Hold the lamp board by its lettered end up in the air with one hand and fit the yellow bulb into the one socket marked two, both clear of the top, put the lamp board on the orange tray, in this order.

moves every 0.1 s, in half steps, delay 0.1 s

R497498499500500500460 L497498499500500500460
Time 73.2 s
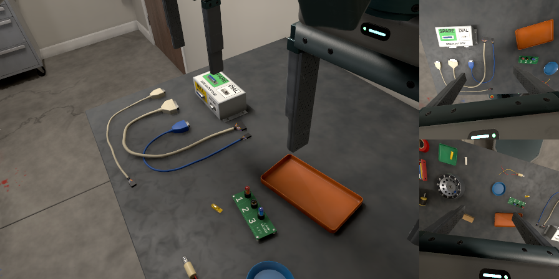C543 R529565298500600500444500583128e526512214 L486575388500600500556500417128e409521422

R495504504500506500460 L497508488499510498460
R491516510500516500460 L497524473500524496460
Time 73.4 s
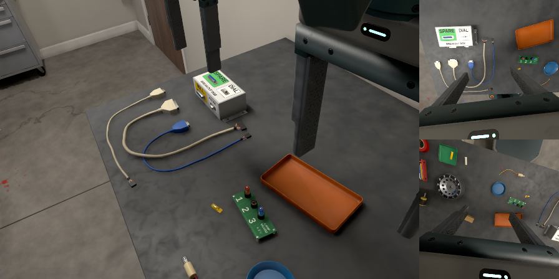C543 R529565298500600500444500583088e526512214 L486575387500600500556500417088e409521422

R486530519500530500476 L496546451499542494460
R483542525500544500500 L497564434500558491460
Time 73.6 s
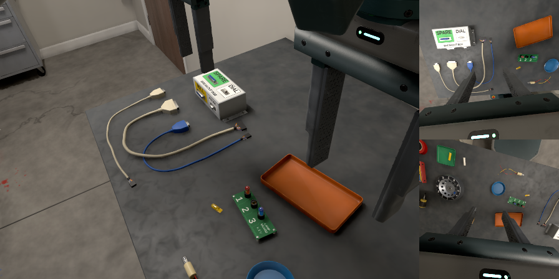C543 R528567299500600500450500587064e526512215 L486578384501600500548499412047e410523422

R480552529500552500500 L497578418500570489481
R479556531500556500500 L498584411500576489500
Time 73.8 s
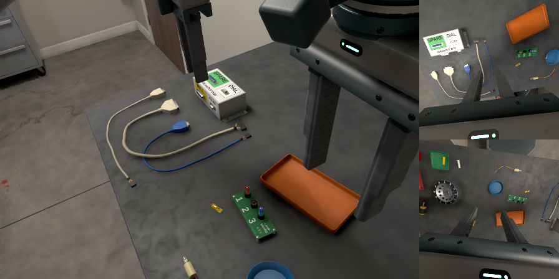C543 R527571302500600500462500593064e527513217 L486584378504600500531499405028e411527423

R478558534500558500500e505504533 L497584408497578488500e530556498
R476556535500558500500 L494584407497580488500e529558496
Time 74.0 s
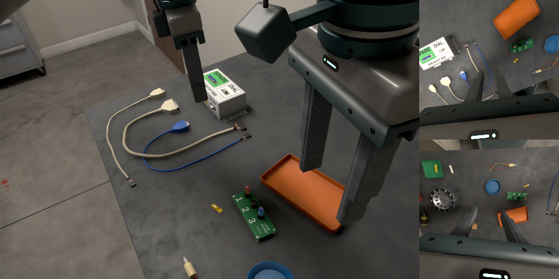C543 R525576304500600500477500597064e528513220 L487591371506600498510498401028e414531422

R476556535502558499500 L494584407497580488500e532558493
R476556535502558499500 L494586407499580487500e536564488
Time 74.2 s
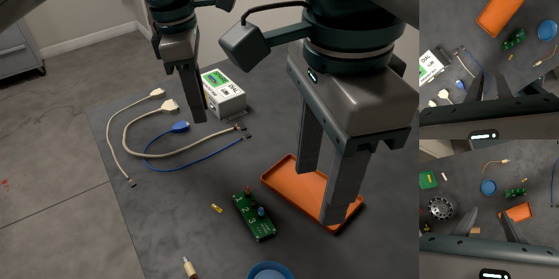C543 R524580307500600499493501600064e528513222 L486598364509600496488497401028e416535422

R478558534502558499500 L494586407499580487500e540564482
R478558534500558500500 L494588407499578487500e537566484
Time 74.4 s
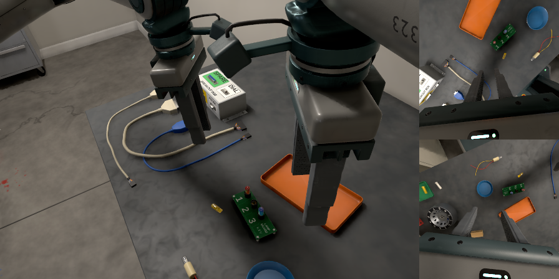C543 R522585310500600500509500600064e528513225 L486605357511599494467498406028e419540421

R478558534500558500500 L495592415498570490500
R476556535500558500500 L496598430499556492500
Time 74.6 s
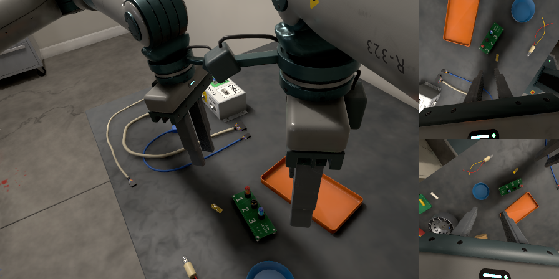C543 R520590312500600499525501597064e529514228 L486612350512599491448499415028e422545420

R479552531502554499500 L497596453498538495500
R481546526502546499500 L499586472498522496500
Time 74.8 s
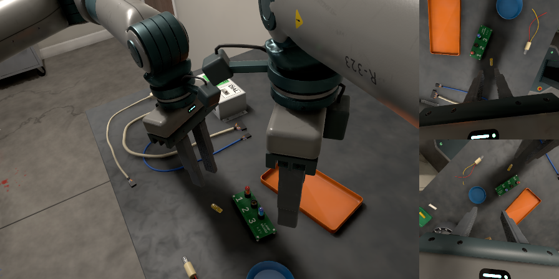C543 R519594315500600500540500592064e529515232 L486620345513599490437500422028e425551418

R485532520502534499500 L499562487
R490518511 L498536495
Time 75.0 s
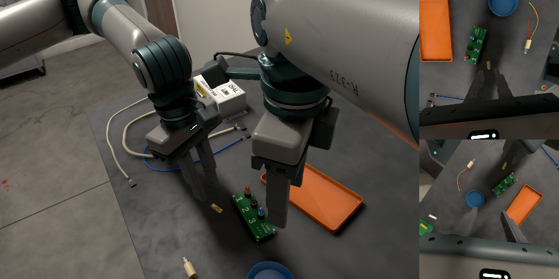C543 R518598317500600500550500587064e529516234 L486626344513599489434500425028e425555418

L498514496
hold
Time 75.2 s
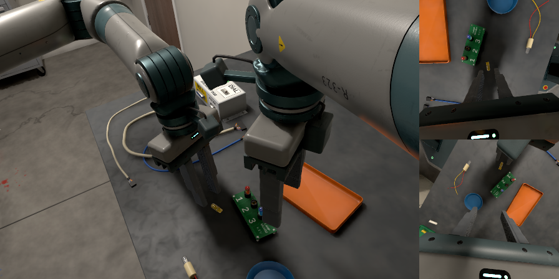C543 R517599317500600500553500585064e529516234 L486628344513598488434500425028e425556418

hold
R498498501
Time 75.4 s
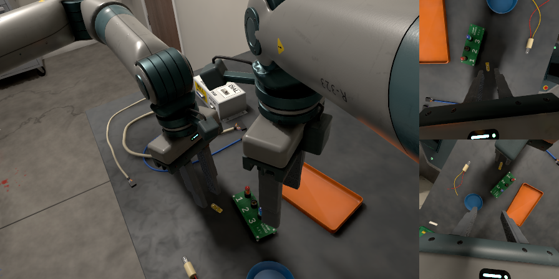C543 R517599317500600500553500585064e529516234 L486628343513598488434500425028e425556418

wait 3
R496496500 L496496500
hold
hold
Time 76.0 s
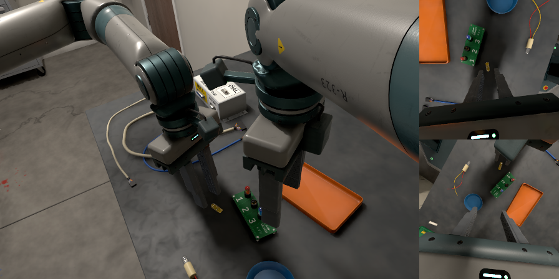C543 R517598318500600500553500585064e529516235 L486628343513598488434500425028e425556418

hold
L498500501
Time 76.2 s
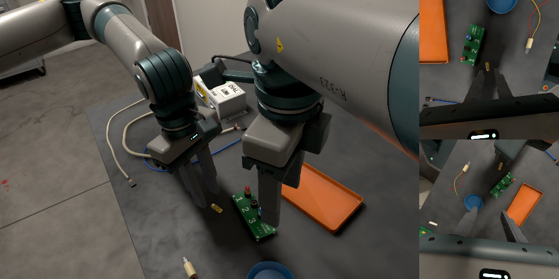C543 R517598318500600500553500585064e529516235 L486628343513598488434500425028e425556418

L501508502
L501518502
L502528504500502500500
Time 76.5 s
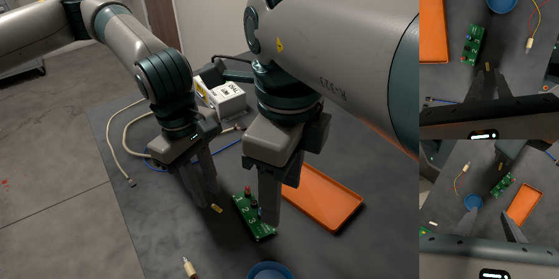C543 R517598318500600500553500585064e529516235 L486629344513598488434500425028e425557418

L499532503
L499528503
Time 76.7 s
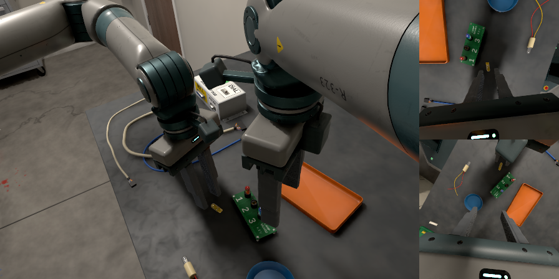C543 R517598318500600500553500585064e529516235 L487631344513598488434500425028e425559418

L499520503
L498510501
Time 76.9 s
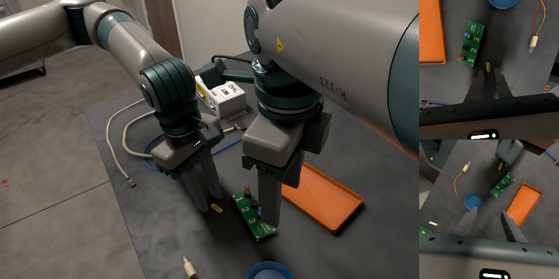C543 R517598318500600500553500585064e529516235 L486634344513598488433500426028e425560418

hold
hold
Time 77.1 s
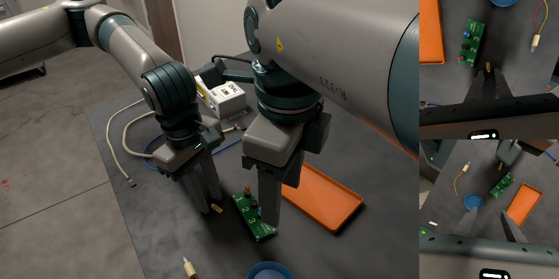C543 R517598318500600500553500585064e529516235 L487635344513598488433500426028e425561418

L497500499500500500479
hold
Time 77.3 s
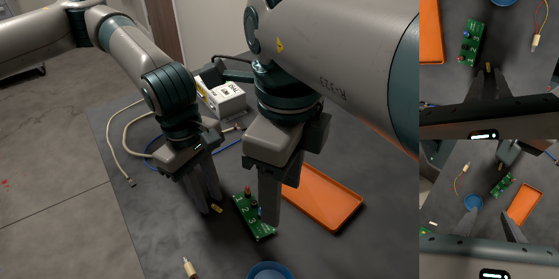C543 R517598318500600500553500585064e529516235 L486635344513598488433500426028e425561418

hold
hold
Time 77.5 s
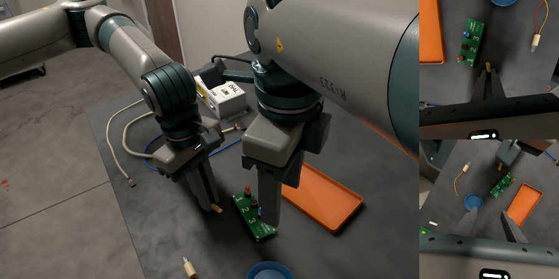C543 R517598318500600500553500585064e529516235 L486635344513598488433500426008e425561418

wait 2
R497502503500504500500 L500468500
R494508507500510500500e502504510 L500440500499498503500e503460501
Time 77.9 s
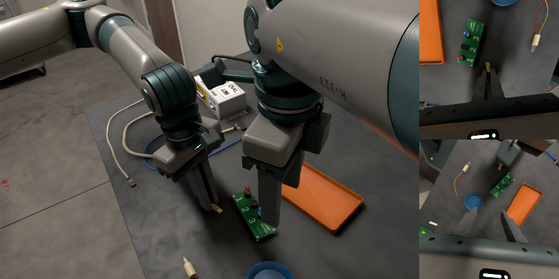C543 R517598318500600500553500585064e529516235 L486634344513598488433500426008e425560418

R493514510500516500500e502504519 L504412505492484512500e504446498
R490520511500520500500e501504522 L507402510483468527500
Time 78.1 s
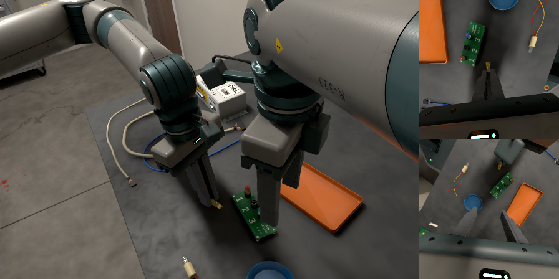C543 R517599318500600500556500583064e529516236 L487628344511599488435498424008e425556418

R490522513500522500500 L514408511474454540500
R489524516500524500500 L516424512471446548500
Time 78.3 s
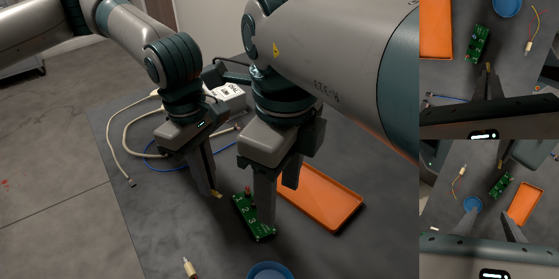C543 R516601319500600500561500579064e529516237 L488620345504598482445488418008e425552418

R491524515500524500500 L518438512468442551500
R489524516500524500500 L520446511468440551500
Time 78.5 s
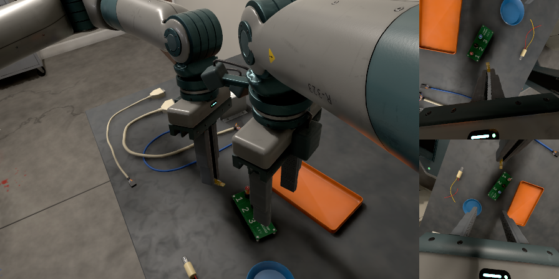C543 R515603321500600500566500575064e529517239 L489615346494596474461473412008e427552417

R489524514500524500500 L521448513468438551500
R489522514500524500500 L523448512468438551500
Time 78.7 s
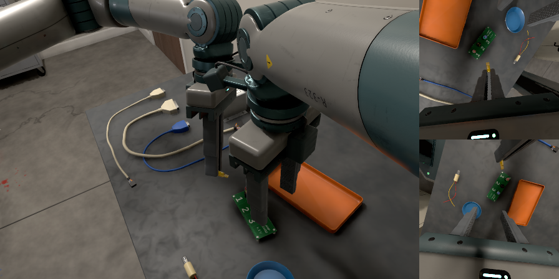C543 R515606322500600500571500570064e529517241 L491611348486592463481461410008e428553416

R489522516500526500500 L523448512466440552500
R489524516500526500500 L525448511466440552500e509516492
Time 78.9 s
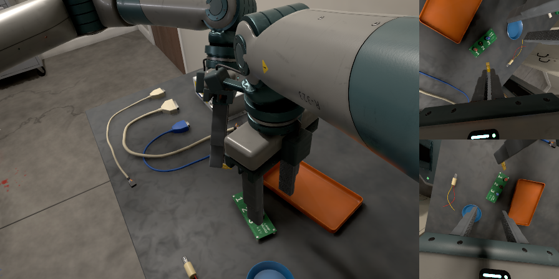C543 R514607323500600500576500565064e530518242 L493607349480586452502452413008e428554415

R489524516500524500500 L527448512468440551500
R489526514500524500500 L530446513467440549500
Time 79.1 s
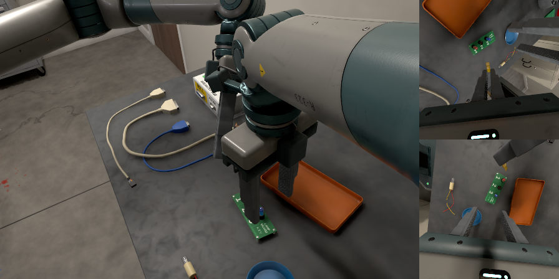C543 R513609324500600500580500560064e530518244 L495603350478578441523445420008e429555415

R489526514502524499500 L530446513468440551500
R490526513502524499500 L532446514468438551500
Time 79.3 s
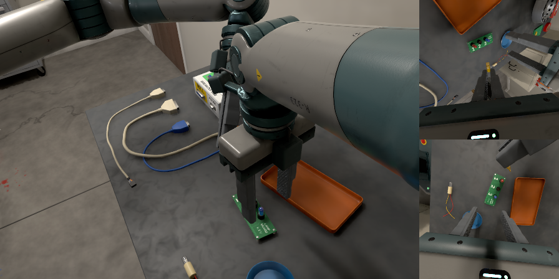C543 R512612325500600500584500554064e530519246 L498599351478569431543443430008e429556415

R490528513500524500500 L534446513468438551500
R490530513500524500500 L535446515468438551500
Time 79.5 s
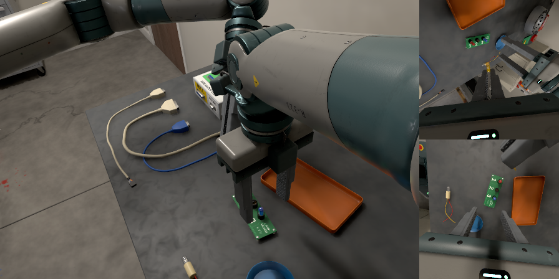C543 R512614326500600500587500549064e530520247 L501595352482559422562445444008e428558416

R490532513500520500500 L537446514465440550500e482552510
R493532510500516500500 L538446516465440550500e476572510
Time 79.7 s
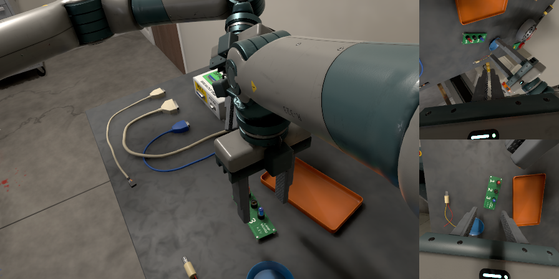C543 R511617328500600500590500543064e530521249 L504591353488550414578451461008e426561417

R494532507500512500500e502516519 L539446520466440552500e470576511
R497532503 L537448521466440552500e464574513
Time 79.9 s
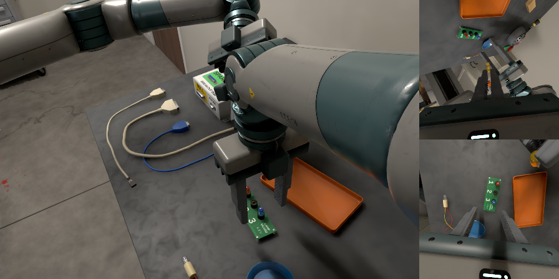C543 R511619328500600500592501540064e530523251 L507587355497540409589459479008e424567418

R496528502 L535452520470446546500e464558513
R497524499 L529462516475454537500e469544514
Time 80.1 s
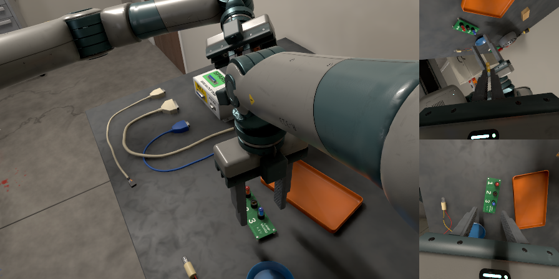C543 R511622329499600500592501538064e530523252 L510583356506532406596471496008e421572419

L520472511483470525500e481530506
L509484505490484513500
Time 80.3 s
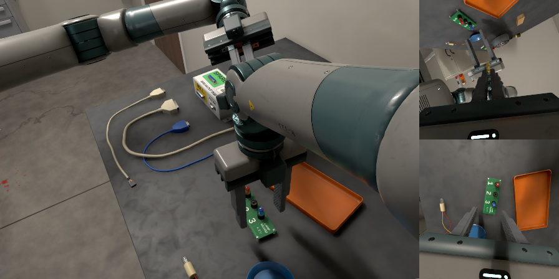C543 R511624329500600500592501538064e530524252 L512581358514528405598479508008e418574420

L503492501
hold
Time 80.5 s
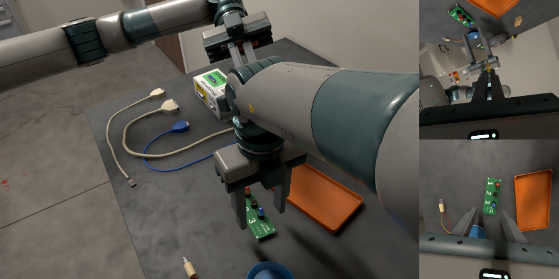C543 R511624329500600500592501538064e530524252 L512580358515527405598482511008e418575420

hold
hold
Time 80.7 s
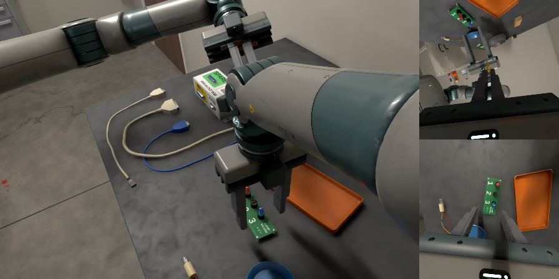C543 R511624329500600500592501538064e530524252 L512580358516526405598482511008e417575420

hold
hold
R499498498 L498498496
hold
R498498496
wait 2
R499500498
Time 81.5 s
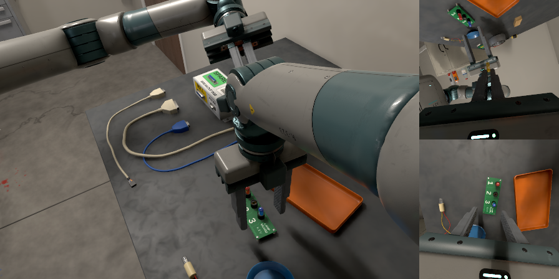C543 R511624328500600500592500538064e530524252 L512580358516526405598482511008e417575420

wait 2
R500512500
R500526500
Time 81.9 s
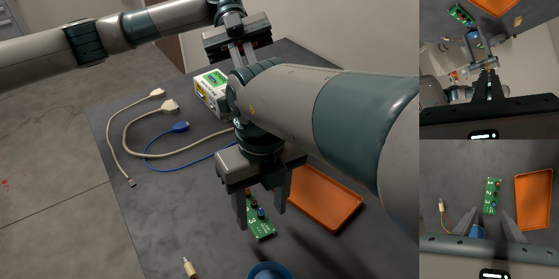C543 R511624328500600500592500538064e530525252 L512580358516526405598482511008e417575420

R500546500
R501556502
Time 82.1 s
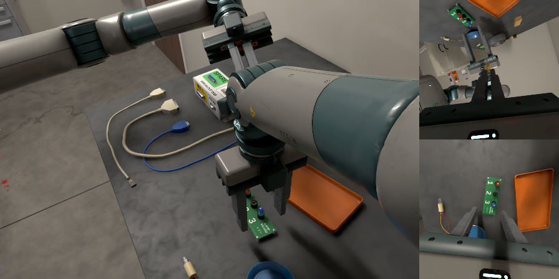C543 R511626328499600500592501538064e531527253 L512580358516526405598482511008e417575420

R500550500501500497500
R500536500
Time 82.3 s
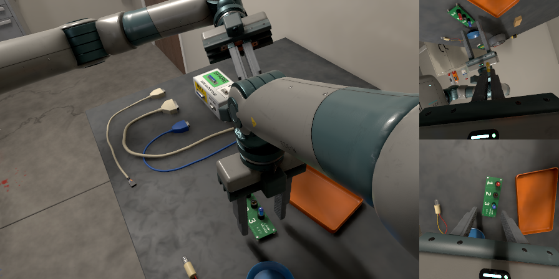C543 R511631329499600500592501538064e531530254 L512580358516526405598482511008e417575420

hold
hold
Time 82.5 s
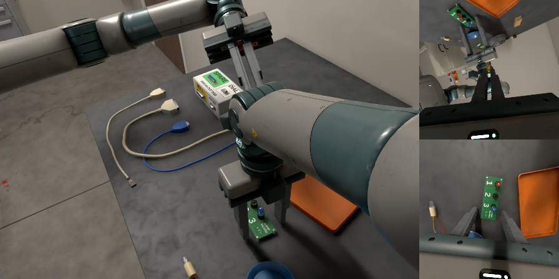C543 R511634329500600500592500538064e532531254 L513580358516526405598482511008e417575420

R499502498500500500500
R499500498500500500460
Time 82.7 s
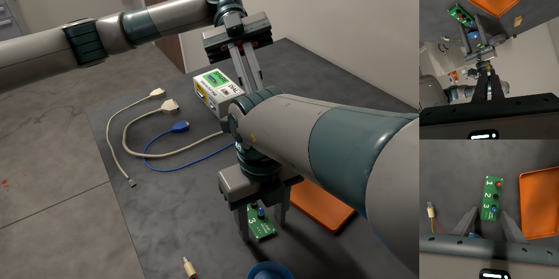C543 R511635329500600500592500538064e532531254 L512580358516526405598482511008e417575420

R499500498500500500460
R499498498500500500460
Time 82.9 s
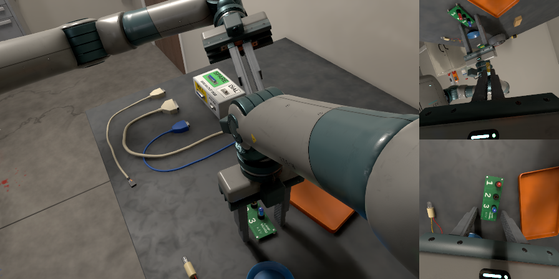C543 R511635329500600500592500538042e532531254 L512580358516526405598482511008e417575420

R499498498500500500490
R499498498500500500490
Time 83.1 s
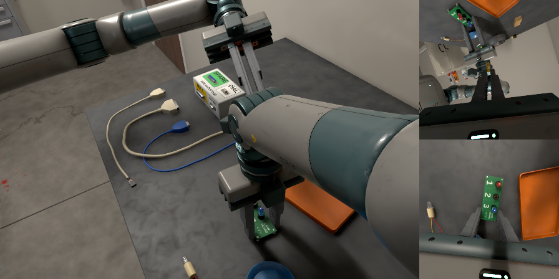C543 R511635329500600500592500538041e532531254 L512580358516526405598482511008e417575420

R497498499500500500490
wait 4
R499474498 L501500487
R500448500e494466492 L501502473
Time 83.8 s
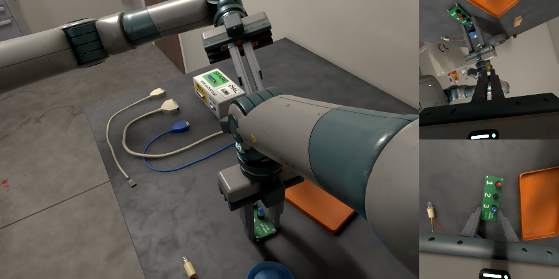C543 R511635329500600500592500538041e532531254 L512580358516526405598482511008e418575420

R504414505503506497500 L502506460
R507394512508512492500 L503510453
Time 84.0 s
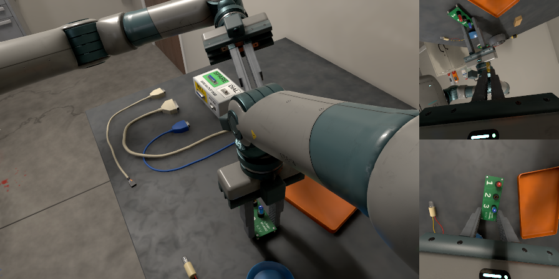C543 R511631329500600500592500538041e531527253 L513580356516526405598482511008e418576420

R518382525514524487500 L504516455
R524380535520534480500 L505520461
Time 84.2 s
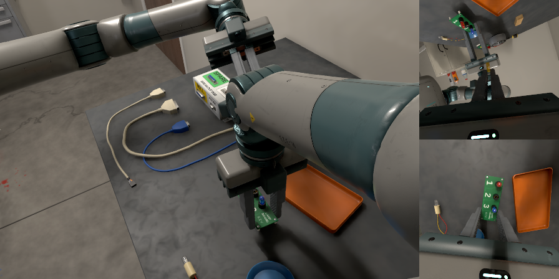C543 R512622330503600502594497535041e530521251 L513581352516526405598481511008e419577419

R528392538522538480500 L505522472
R524410535520534480500e477440497 L505524481
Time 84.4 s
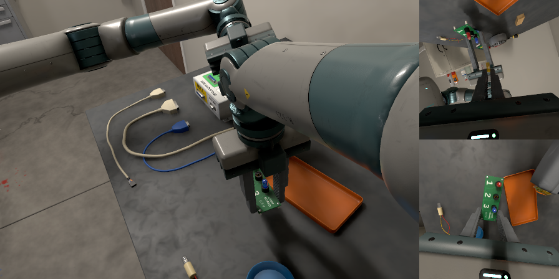C543 R514613333508599507596490525041e528516250 L514583349516526405598482511008e419578418

R518440525514524487500 L504524485
L504522489
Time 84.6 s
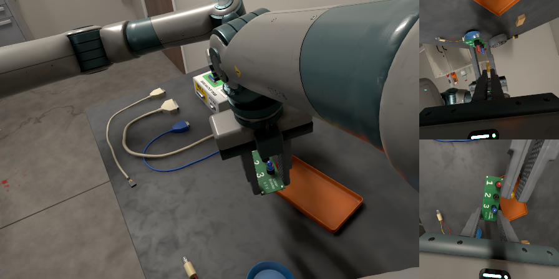C543 R516606336514598512598484515041e526511250 L514585348516526405598482511008e420580418

L503520492
L504516494
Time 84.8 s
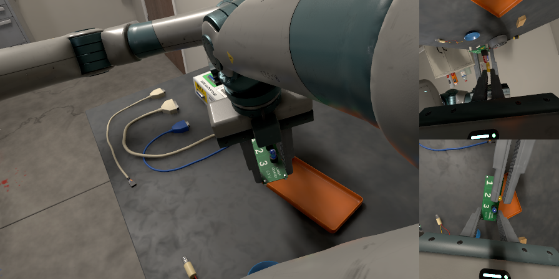C543 R517604337516598513598482512041e526510250 L515587347516526405598482511008e420581417

L502510495
hold
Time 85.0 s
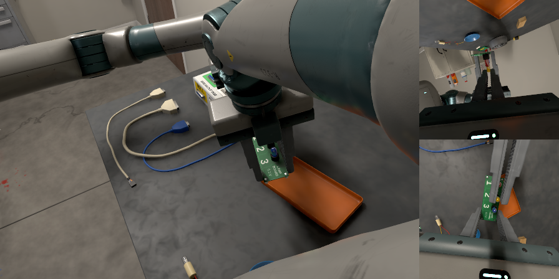C543 R517604337516598513598482511041e526510250 L515588346516526405598482511008e420581417

hold
L497500499
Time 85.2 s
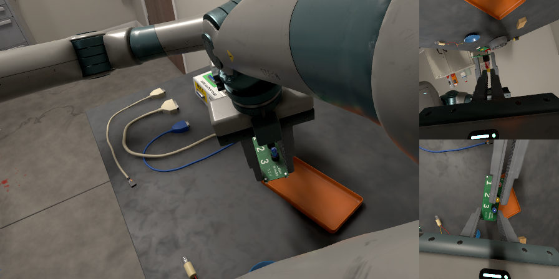C543 R517603337516598513598482511041e526510250 L516589346516526405598482511008e420581417

R497498499
hold
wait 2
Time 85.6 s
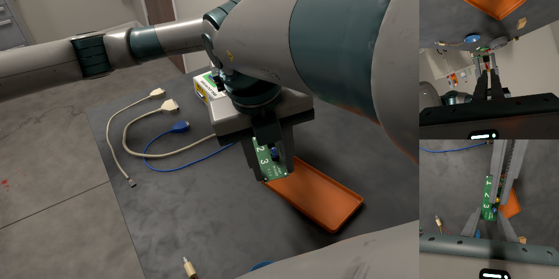C543 R517603337516598513598482511041e526510250 L515589346516526405598482511008e420581417

L498498501
L498500501499498498500
L499504503
L498506501
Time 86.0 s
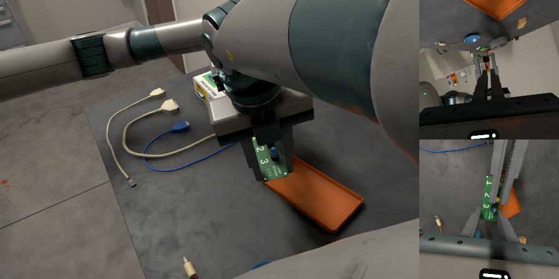C543 R517603337516598513598482511041e526510250 L516589347516526405598481511008e420582417

L500508500
L500510500
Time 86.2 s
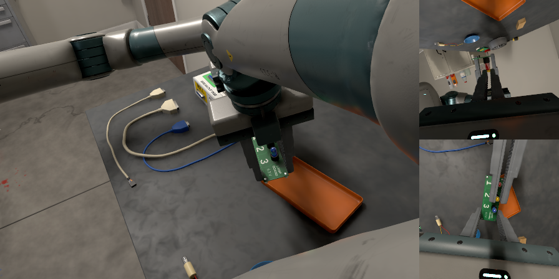C543 R517603337516598513598482511041e526510250 L516590347517526405597481512008e420582417

L501512502
L501514502
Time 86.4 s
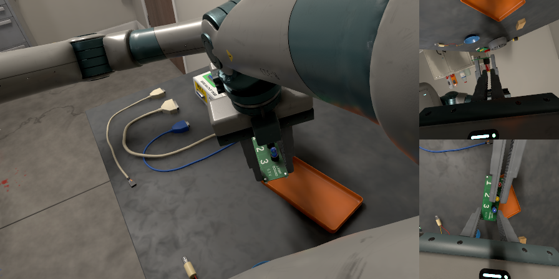C543 R517604337516598513598482511041e526510250 L516590347517526405597481512008e420583417

R497496499502500499500 L501512502
R497494499 L500510500
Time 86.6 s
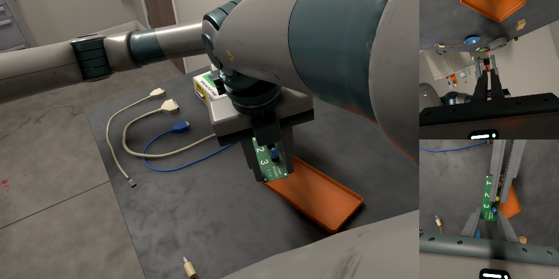C543 R517604337516598512598482511041e526511250 L516591347516525405597481512008e420583416

hold
hold
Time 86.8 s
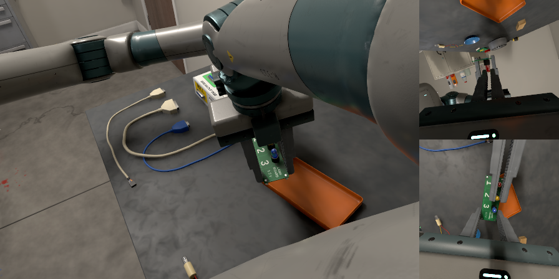C543 R517604337516598512598482511041e526511250 L516592347516525405597481512009e420584416

L497498499
L496492500502498499540
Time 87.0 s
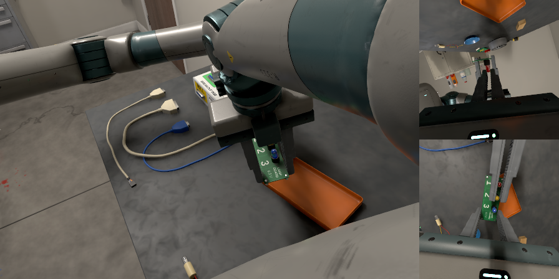C543 R517604337516598512598482511041e526511250 L516592347516525405597481512009e420584416

L496490500502498499540
L497490499502500499540
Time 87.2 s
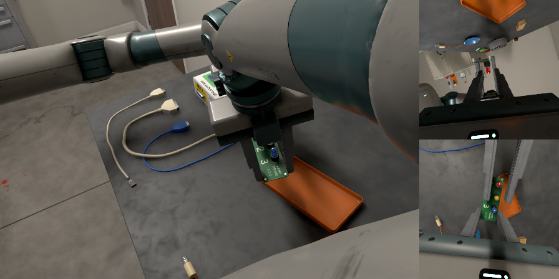C543 R517603337516598513598482511041e526510249 L516591347517525405597481512049e420583417

L497494499502500499500
L499500498499502494500
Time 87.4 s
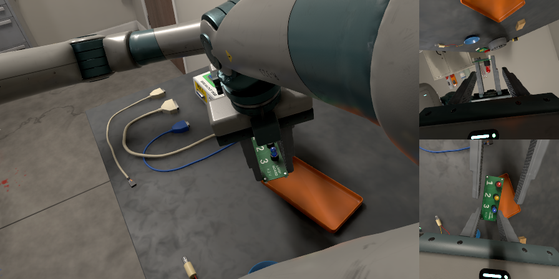C543 R517603337516598514598482511041e526510249 L516591347517526405597481512070e420583417

L497514493486508473500e506542480
L495528489475518443500e512576458
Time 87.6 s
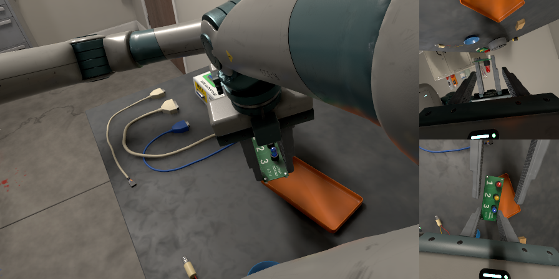C543 R517603337516598514598482511041e526510249 L516591347517524404597477511070e420584416

L493538490482522408500
L495536493497518379500
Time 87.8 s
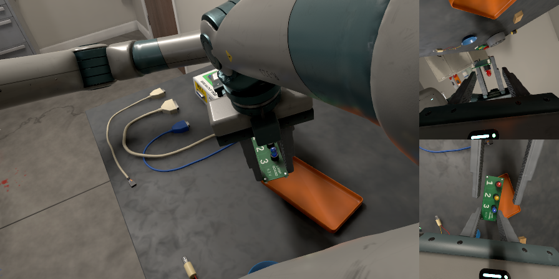C543 R517603337516598514598482511041e526510249 L515594346515514402590458508070e420592413

L497524499511508360500
L499510498520498351500e474568481
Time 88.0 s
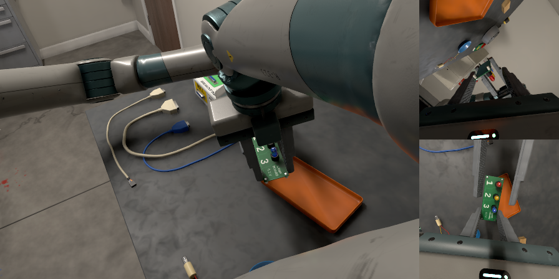C543 R517604337516598513598482511041e526510249 L515597346516510402569428504070e419598410

L504498500525490352500e466564487
L507490501527486362500
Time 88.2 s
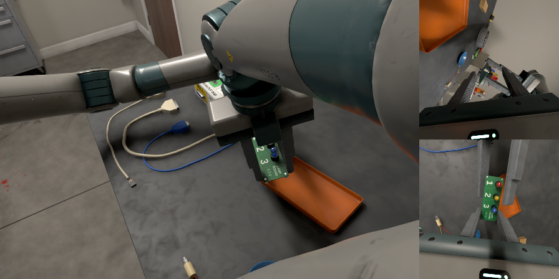C543 R517603337516598514598482511041e526510249 L516597346522509403535406499070e417603409

L507488501524488389500
L504488500518490422484
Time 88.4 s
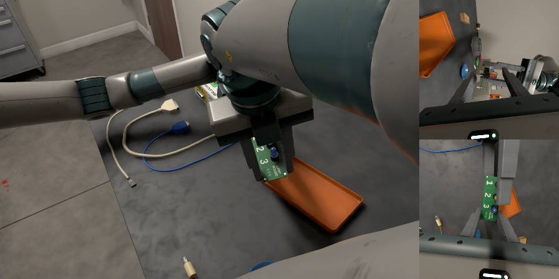C543 R517603337516598514598482511041e526510249 L516596346528507404501400493070e414608408

L502492499511494456500
hold
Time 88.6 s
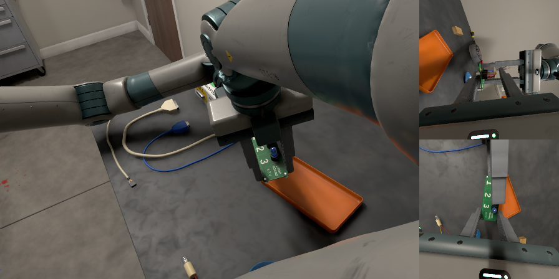C543 R517603337516598514598482511041e526510249 L517596346531507405486402488054e412610407

hold
L500498500499500498487
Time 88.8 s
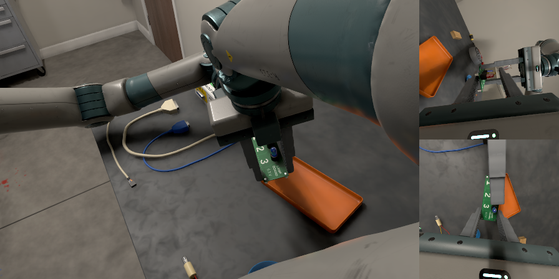C543 R517603337516598514598482511041e526510249 L517596346532507406483402487054e412610407

hold
L497498499500500500485
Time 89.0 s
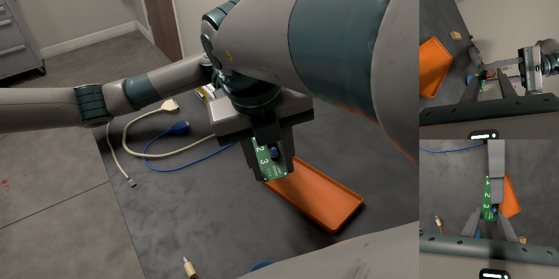C543 R517603337516598514598482511041e526510249 L517596346532506405482402488041e412611407

hold
hold
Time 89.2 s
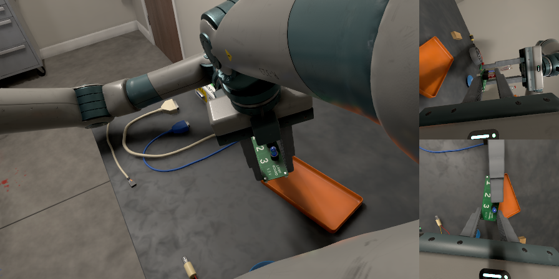C543 R517603337517598514598482511041e526510249 L517596347532507406483402487031e412611407

hold
hold
L497494497500502500505
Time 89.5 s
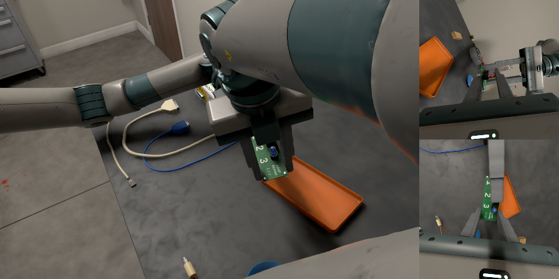C543 R517603337516598514598482511041e526510249 L517596347532507406483402487031e412610407

hold
hold
hold
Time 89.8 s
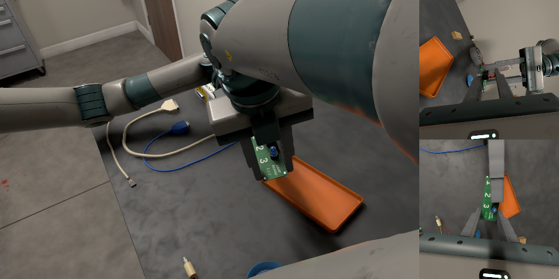C543 R517603337516598514598482511041e526510249 L517596347532507406483402487031e412610407

hold
L497496497497500499500
hold
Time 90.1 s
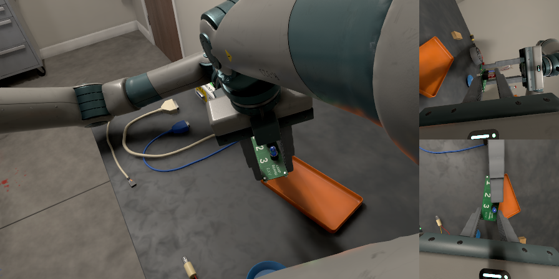C543 R517603337516598514598482511041e526510249 L517596346532507406483402487031e412610407

hold
hold
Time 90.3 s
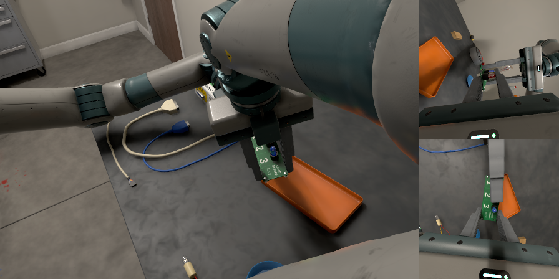C543 R517603337516598514598482512041e526510249 L517596346533507406483402487031e412611407

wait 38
L497498499500500500500
hold
hold
hold
L497496499500500500529
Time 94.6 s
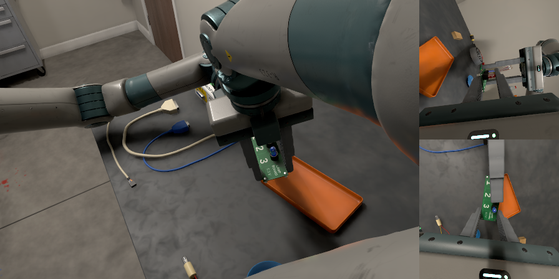C543 R517603337516598514598482512041e526510249 L517596347533507406483402487031e412611407

hold
hold
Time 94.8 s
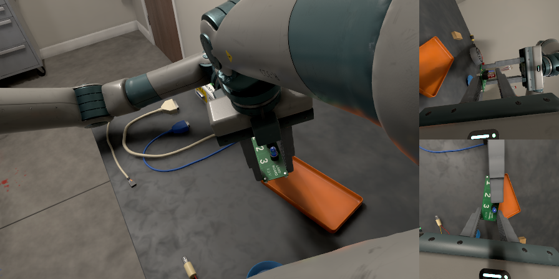C543 R517603337516598514598482511041e526510249 L517596346533507406483402487060e412611407

hold
L496498506
L490494526499502498500
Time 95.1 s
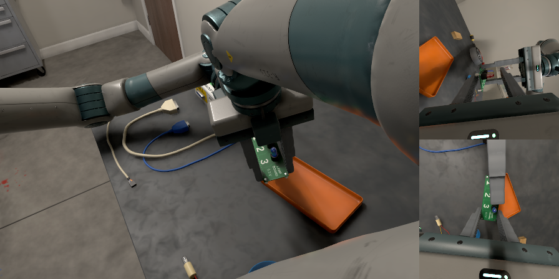C543 R517604337516598513598482511041e526510249 L517596347533507406483402487060e412610407

L480492554
L471490583
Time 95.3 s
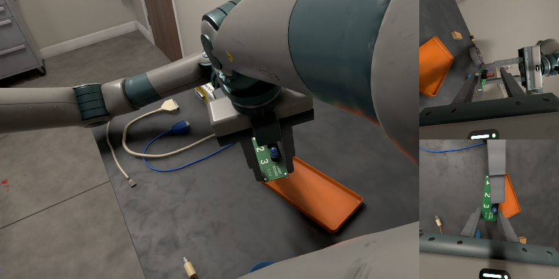C543 R517604337516598513598482511041e526510249 L516596349532507406483402487060e411610408

R504502500498494501500 L466488598
R522510506495482502500 L468482592
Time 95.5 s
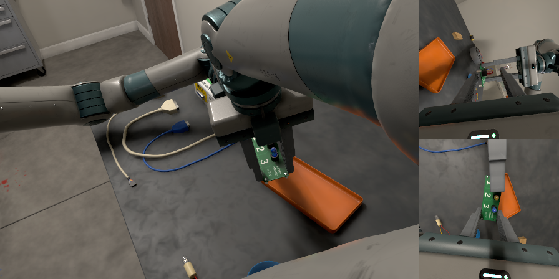C543 R517603337516598514598482511041e526510249 L514595355532506406482402487060e409609410

R545522509490468507500 L473472577
R571536513487452510500 L478464560
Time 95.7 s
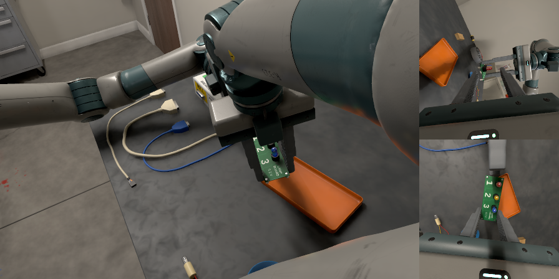C543 R519604338515598513597483517041e527513250 L511594363532506406482402487060e407607413

R588546516483438512500 L483456547
R598552518482432514500 L487454534e500468520
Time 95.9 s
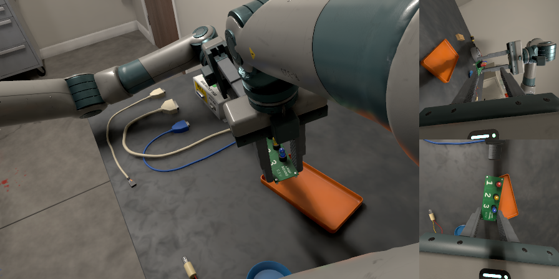C543 R525607339510599510595487530041e528518251 L510591368532506406482402487060e407605414

R595558517481432512500 L491458524
R578570514485444511500 L492464517
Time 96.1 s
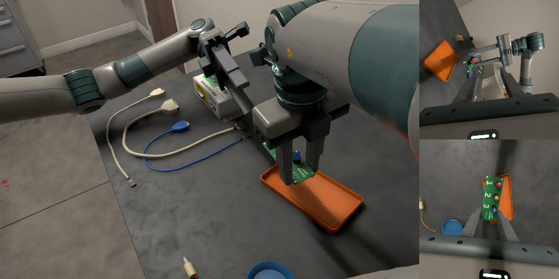C543 R533612340504600506588493548041e530525255 L509588371532506405482402487060e406602416

R556580508490458507500 L495470509
R532580503495474502500 L495478504
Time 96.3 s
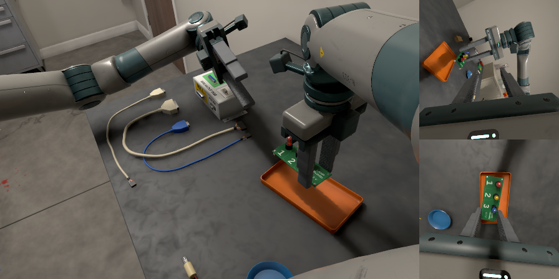C543 R539617342500600502579498561041e531531258 L508585372532507405482402487060e406601417

R515564500
R504540500 L497492497
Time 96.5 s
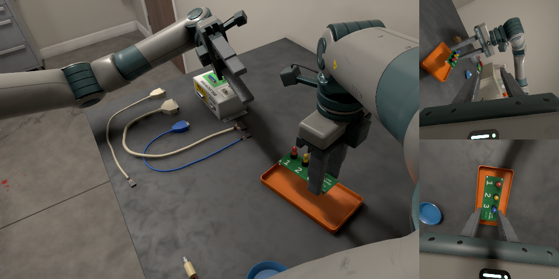C543 R542624342499600501575500566041e531535260 L508584372532506405482402487060e406601417

hold
R499506498500500500500
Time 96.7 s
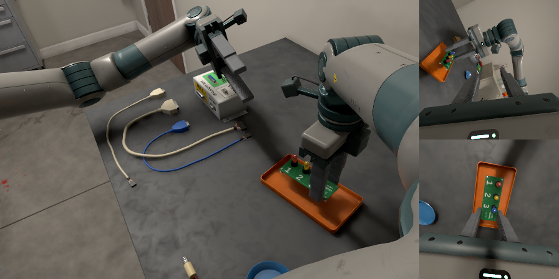C543 R542627342500600500574500567041e531536261 L508583372532506405482402487060e406600417

hold
L499498498
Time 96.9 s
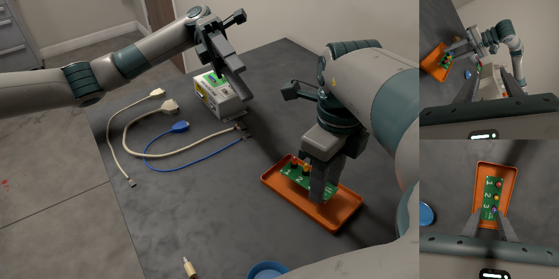C543 R542628342500600500574500567041e531536261 L508583372532506405482402487060e406600417

hold
R499500498
R499510498500502500500
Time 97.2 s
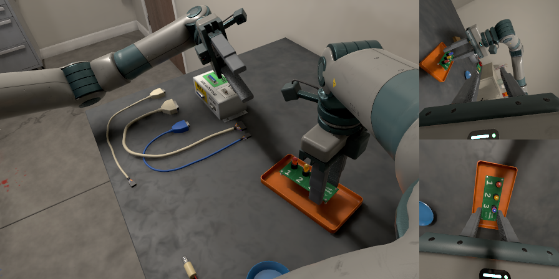C543 R542628342500600500574500567041e531537261 L508583372532506405482402487060e406600417

R501520497e499512513
R501530497501502502500
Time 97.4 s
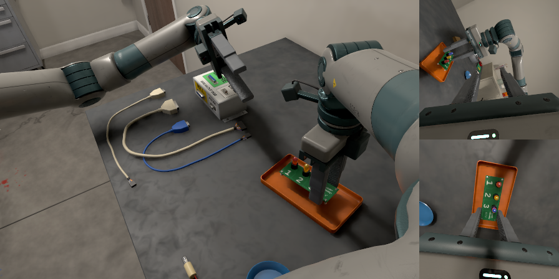C543 R542629342500600500574500567041e531537261 L508583372532506405482402487060e406600417

R501530497501502502500
R501524497
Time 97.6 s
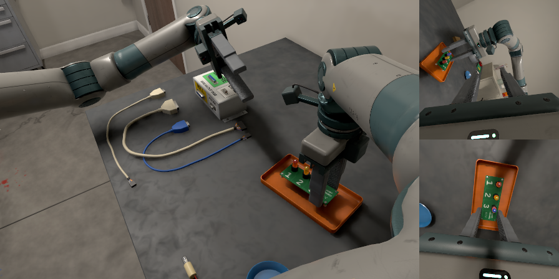C543 R542631342499600500575501567041e531538261 L508583372532506405482402487060e406600417

R499514498
R500506500
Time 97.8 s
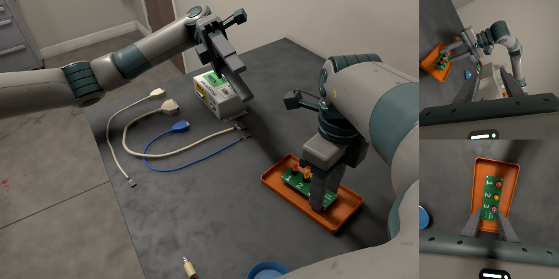C543 R543633342499600500575501566041e531539261 L508583372532506405482402487060e406600417

hold
hold
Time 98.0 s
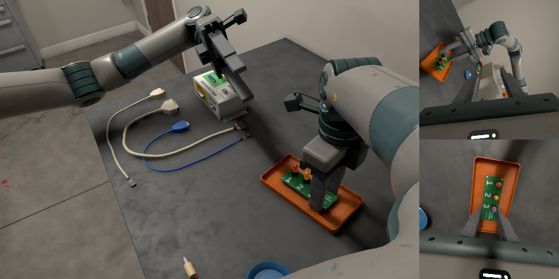C543 R543634342499600500575501566041e531540262 L508583372532506405482402487060e406600417

hold
hold
R499500498500500500513
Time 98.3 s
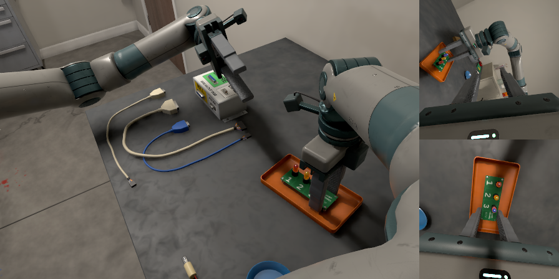C543 R543634342499600500575501566041e531540262 L508583372532506405482402487060e406600417

hold
hold
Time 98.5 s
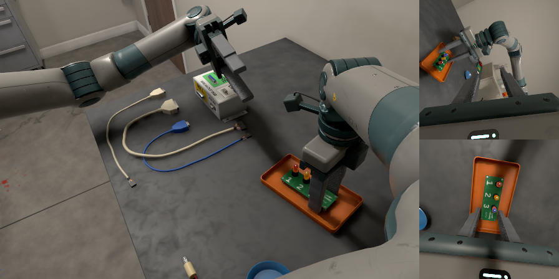C543 R543634342499600500575501566054e531540262 L508583372532506405482402487060e406600417

hold
R497488497
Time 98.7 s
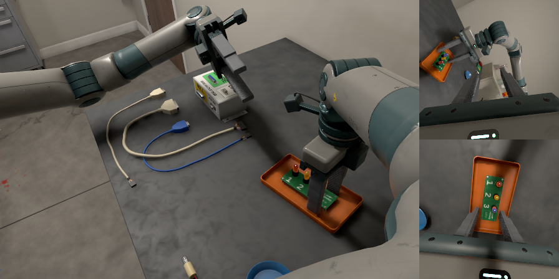C543 R543634342499600500575501566054e531540262 L508583372532506405482402487060e406600417

R497468497
R499440498
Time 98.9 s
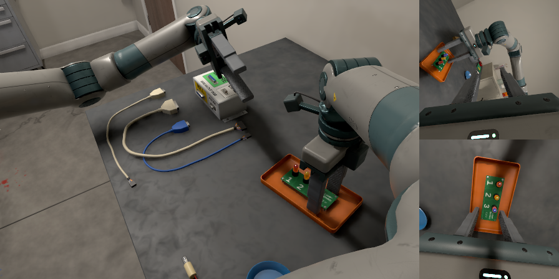C543 R543633342499600500575501566054e531539261 L508583372532506405482402487060e406600417

R499406498
R499386498
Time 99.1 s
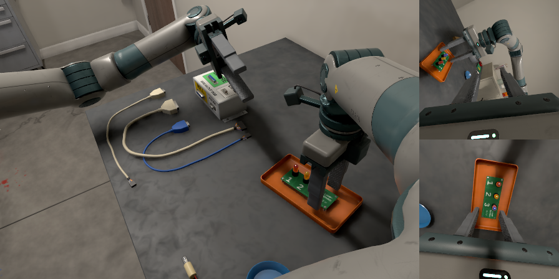C543 R543627342499600500575501566054e531536261 L508583372532506405482402487060e406600417

R499386498
R498406496
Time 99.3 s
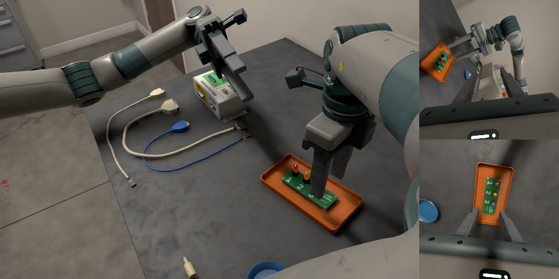C543 R543617342499600501575501566054e530531259 L508583372532506405482402487060e406600417

R499440498
hold
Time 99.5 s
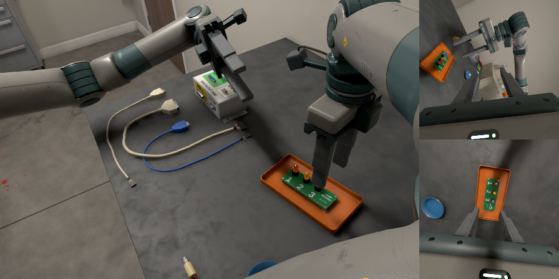C543 R543611342499600500575501566054e530528259 L508583372532506405482402487060e406600417

hold
R497496499
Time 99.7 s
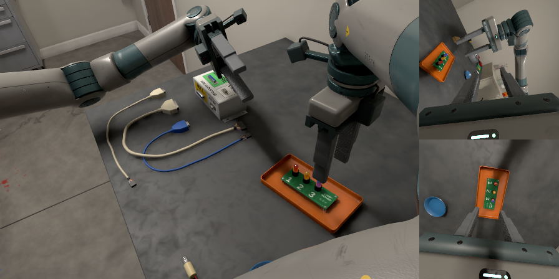C543 R543610342499600500575501566054e530528259 L508583372532506405482402487060e406600417

hold
hold
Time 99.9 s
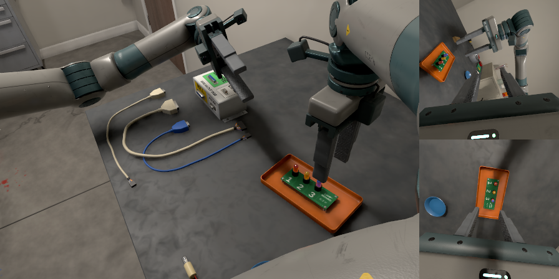C543 R543610342499600500575501566054e530528259 L508583372532506405482402487060e406600417

hold
hold
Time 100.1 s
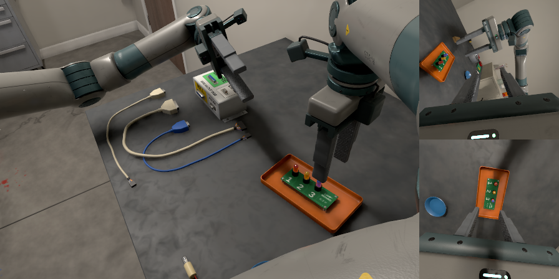C543 R543610342499600500575501566054e530528259 L508583372532506405482402487060e406600417

hold
hold
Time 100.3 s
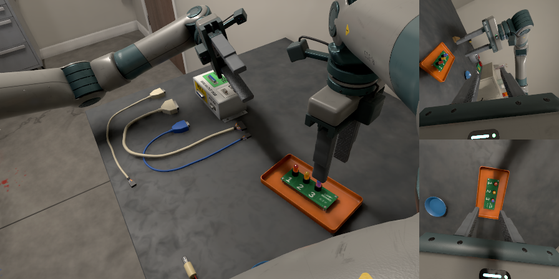C543 R543610342499600500575501566054e530528259 L508583372532506405482402487060e406600417

hold
hold
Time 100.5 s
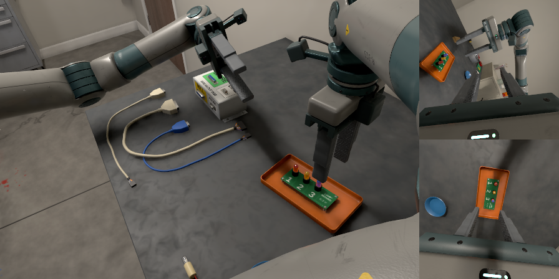C543 R543610342499600500575501566054e530528259 L508583372532506405482402487060e406600417

done
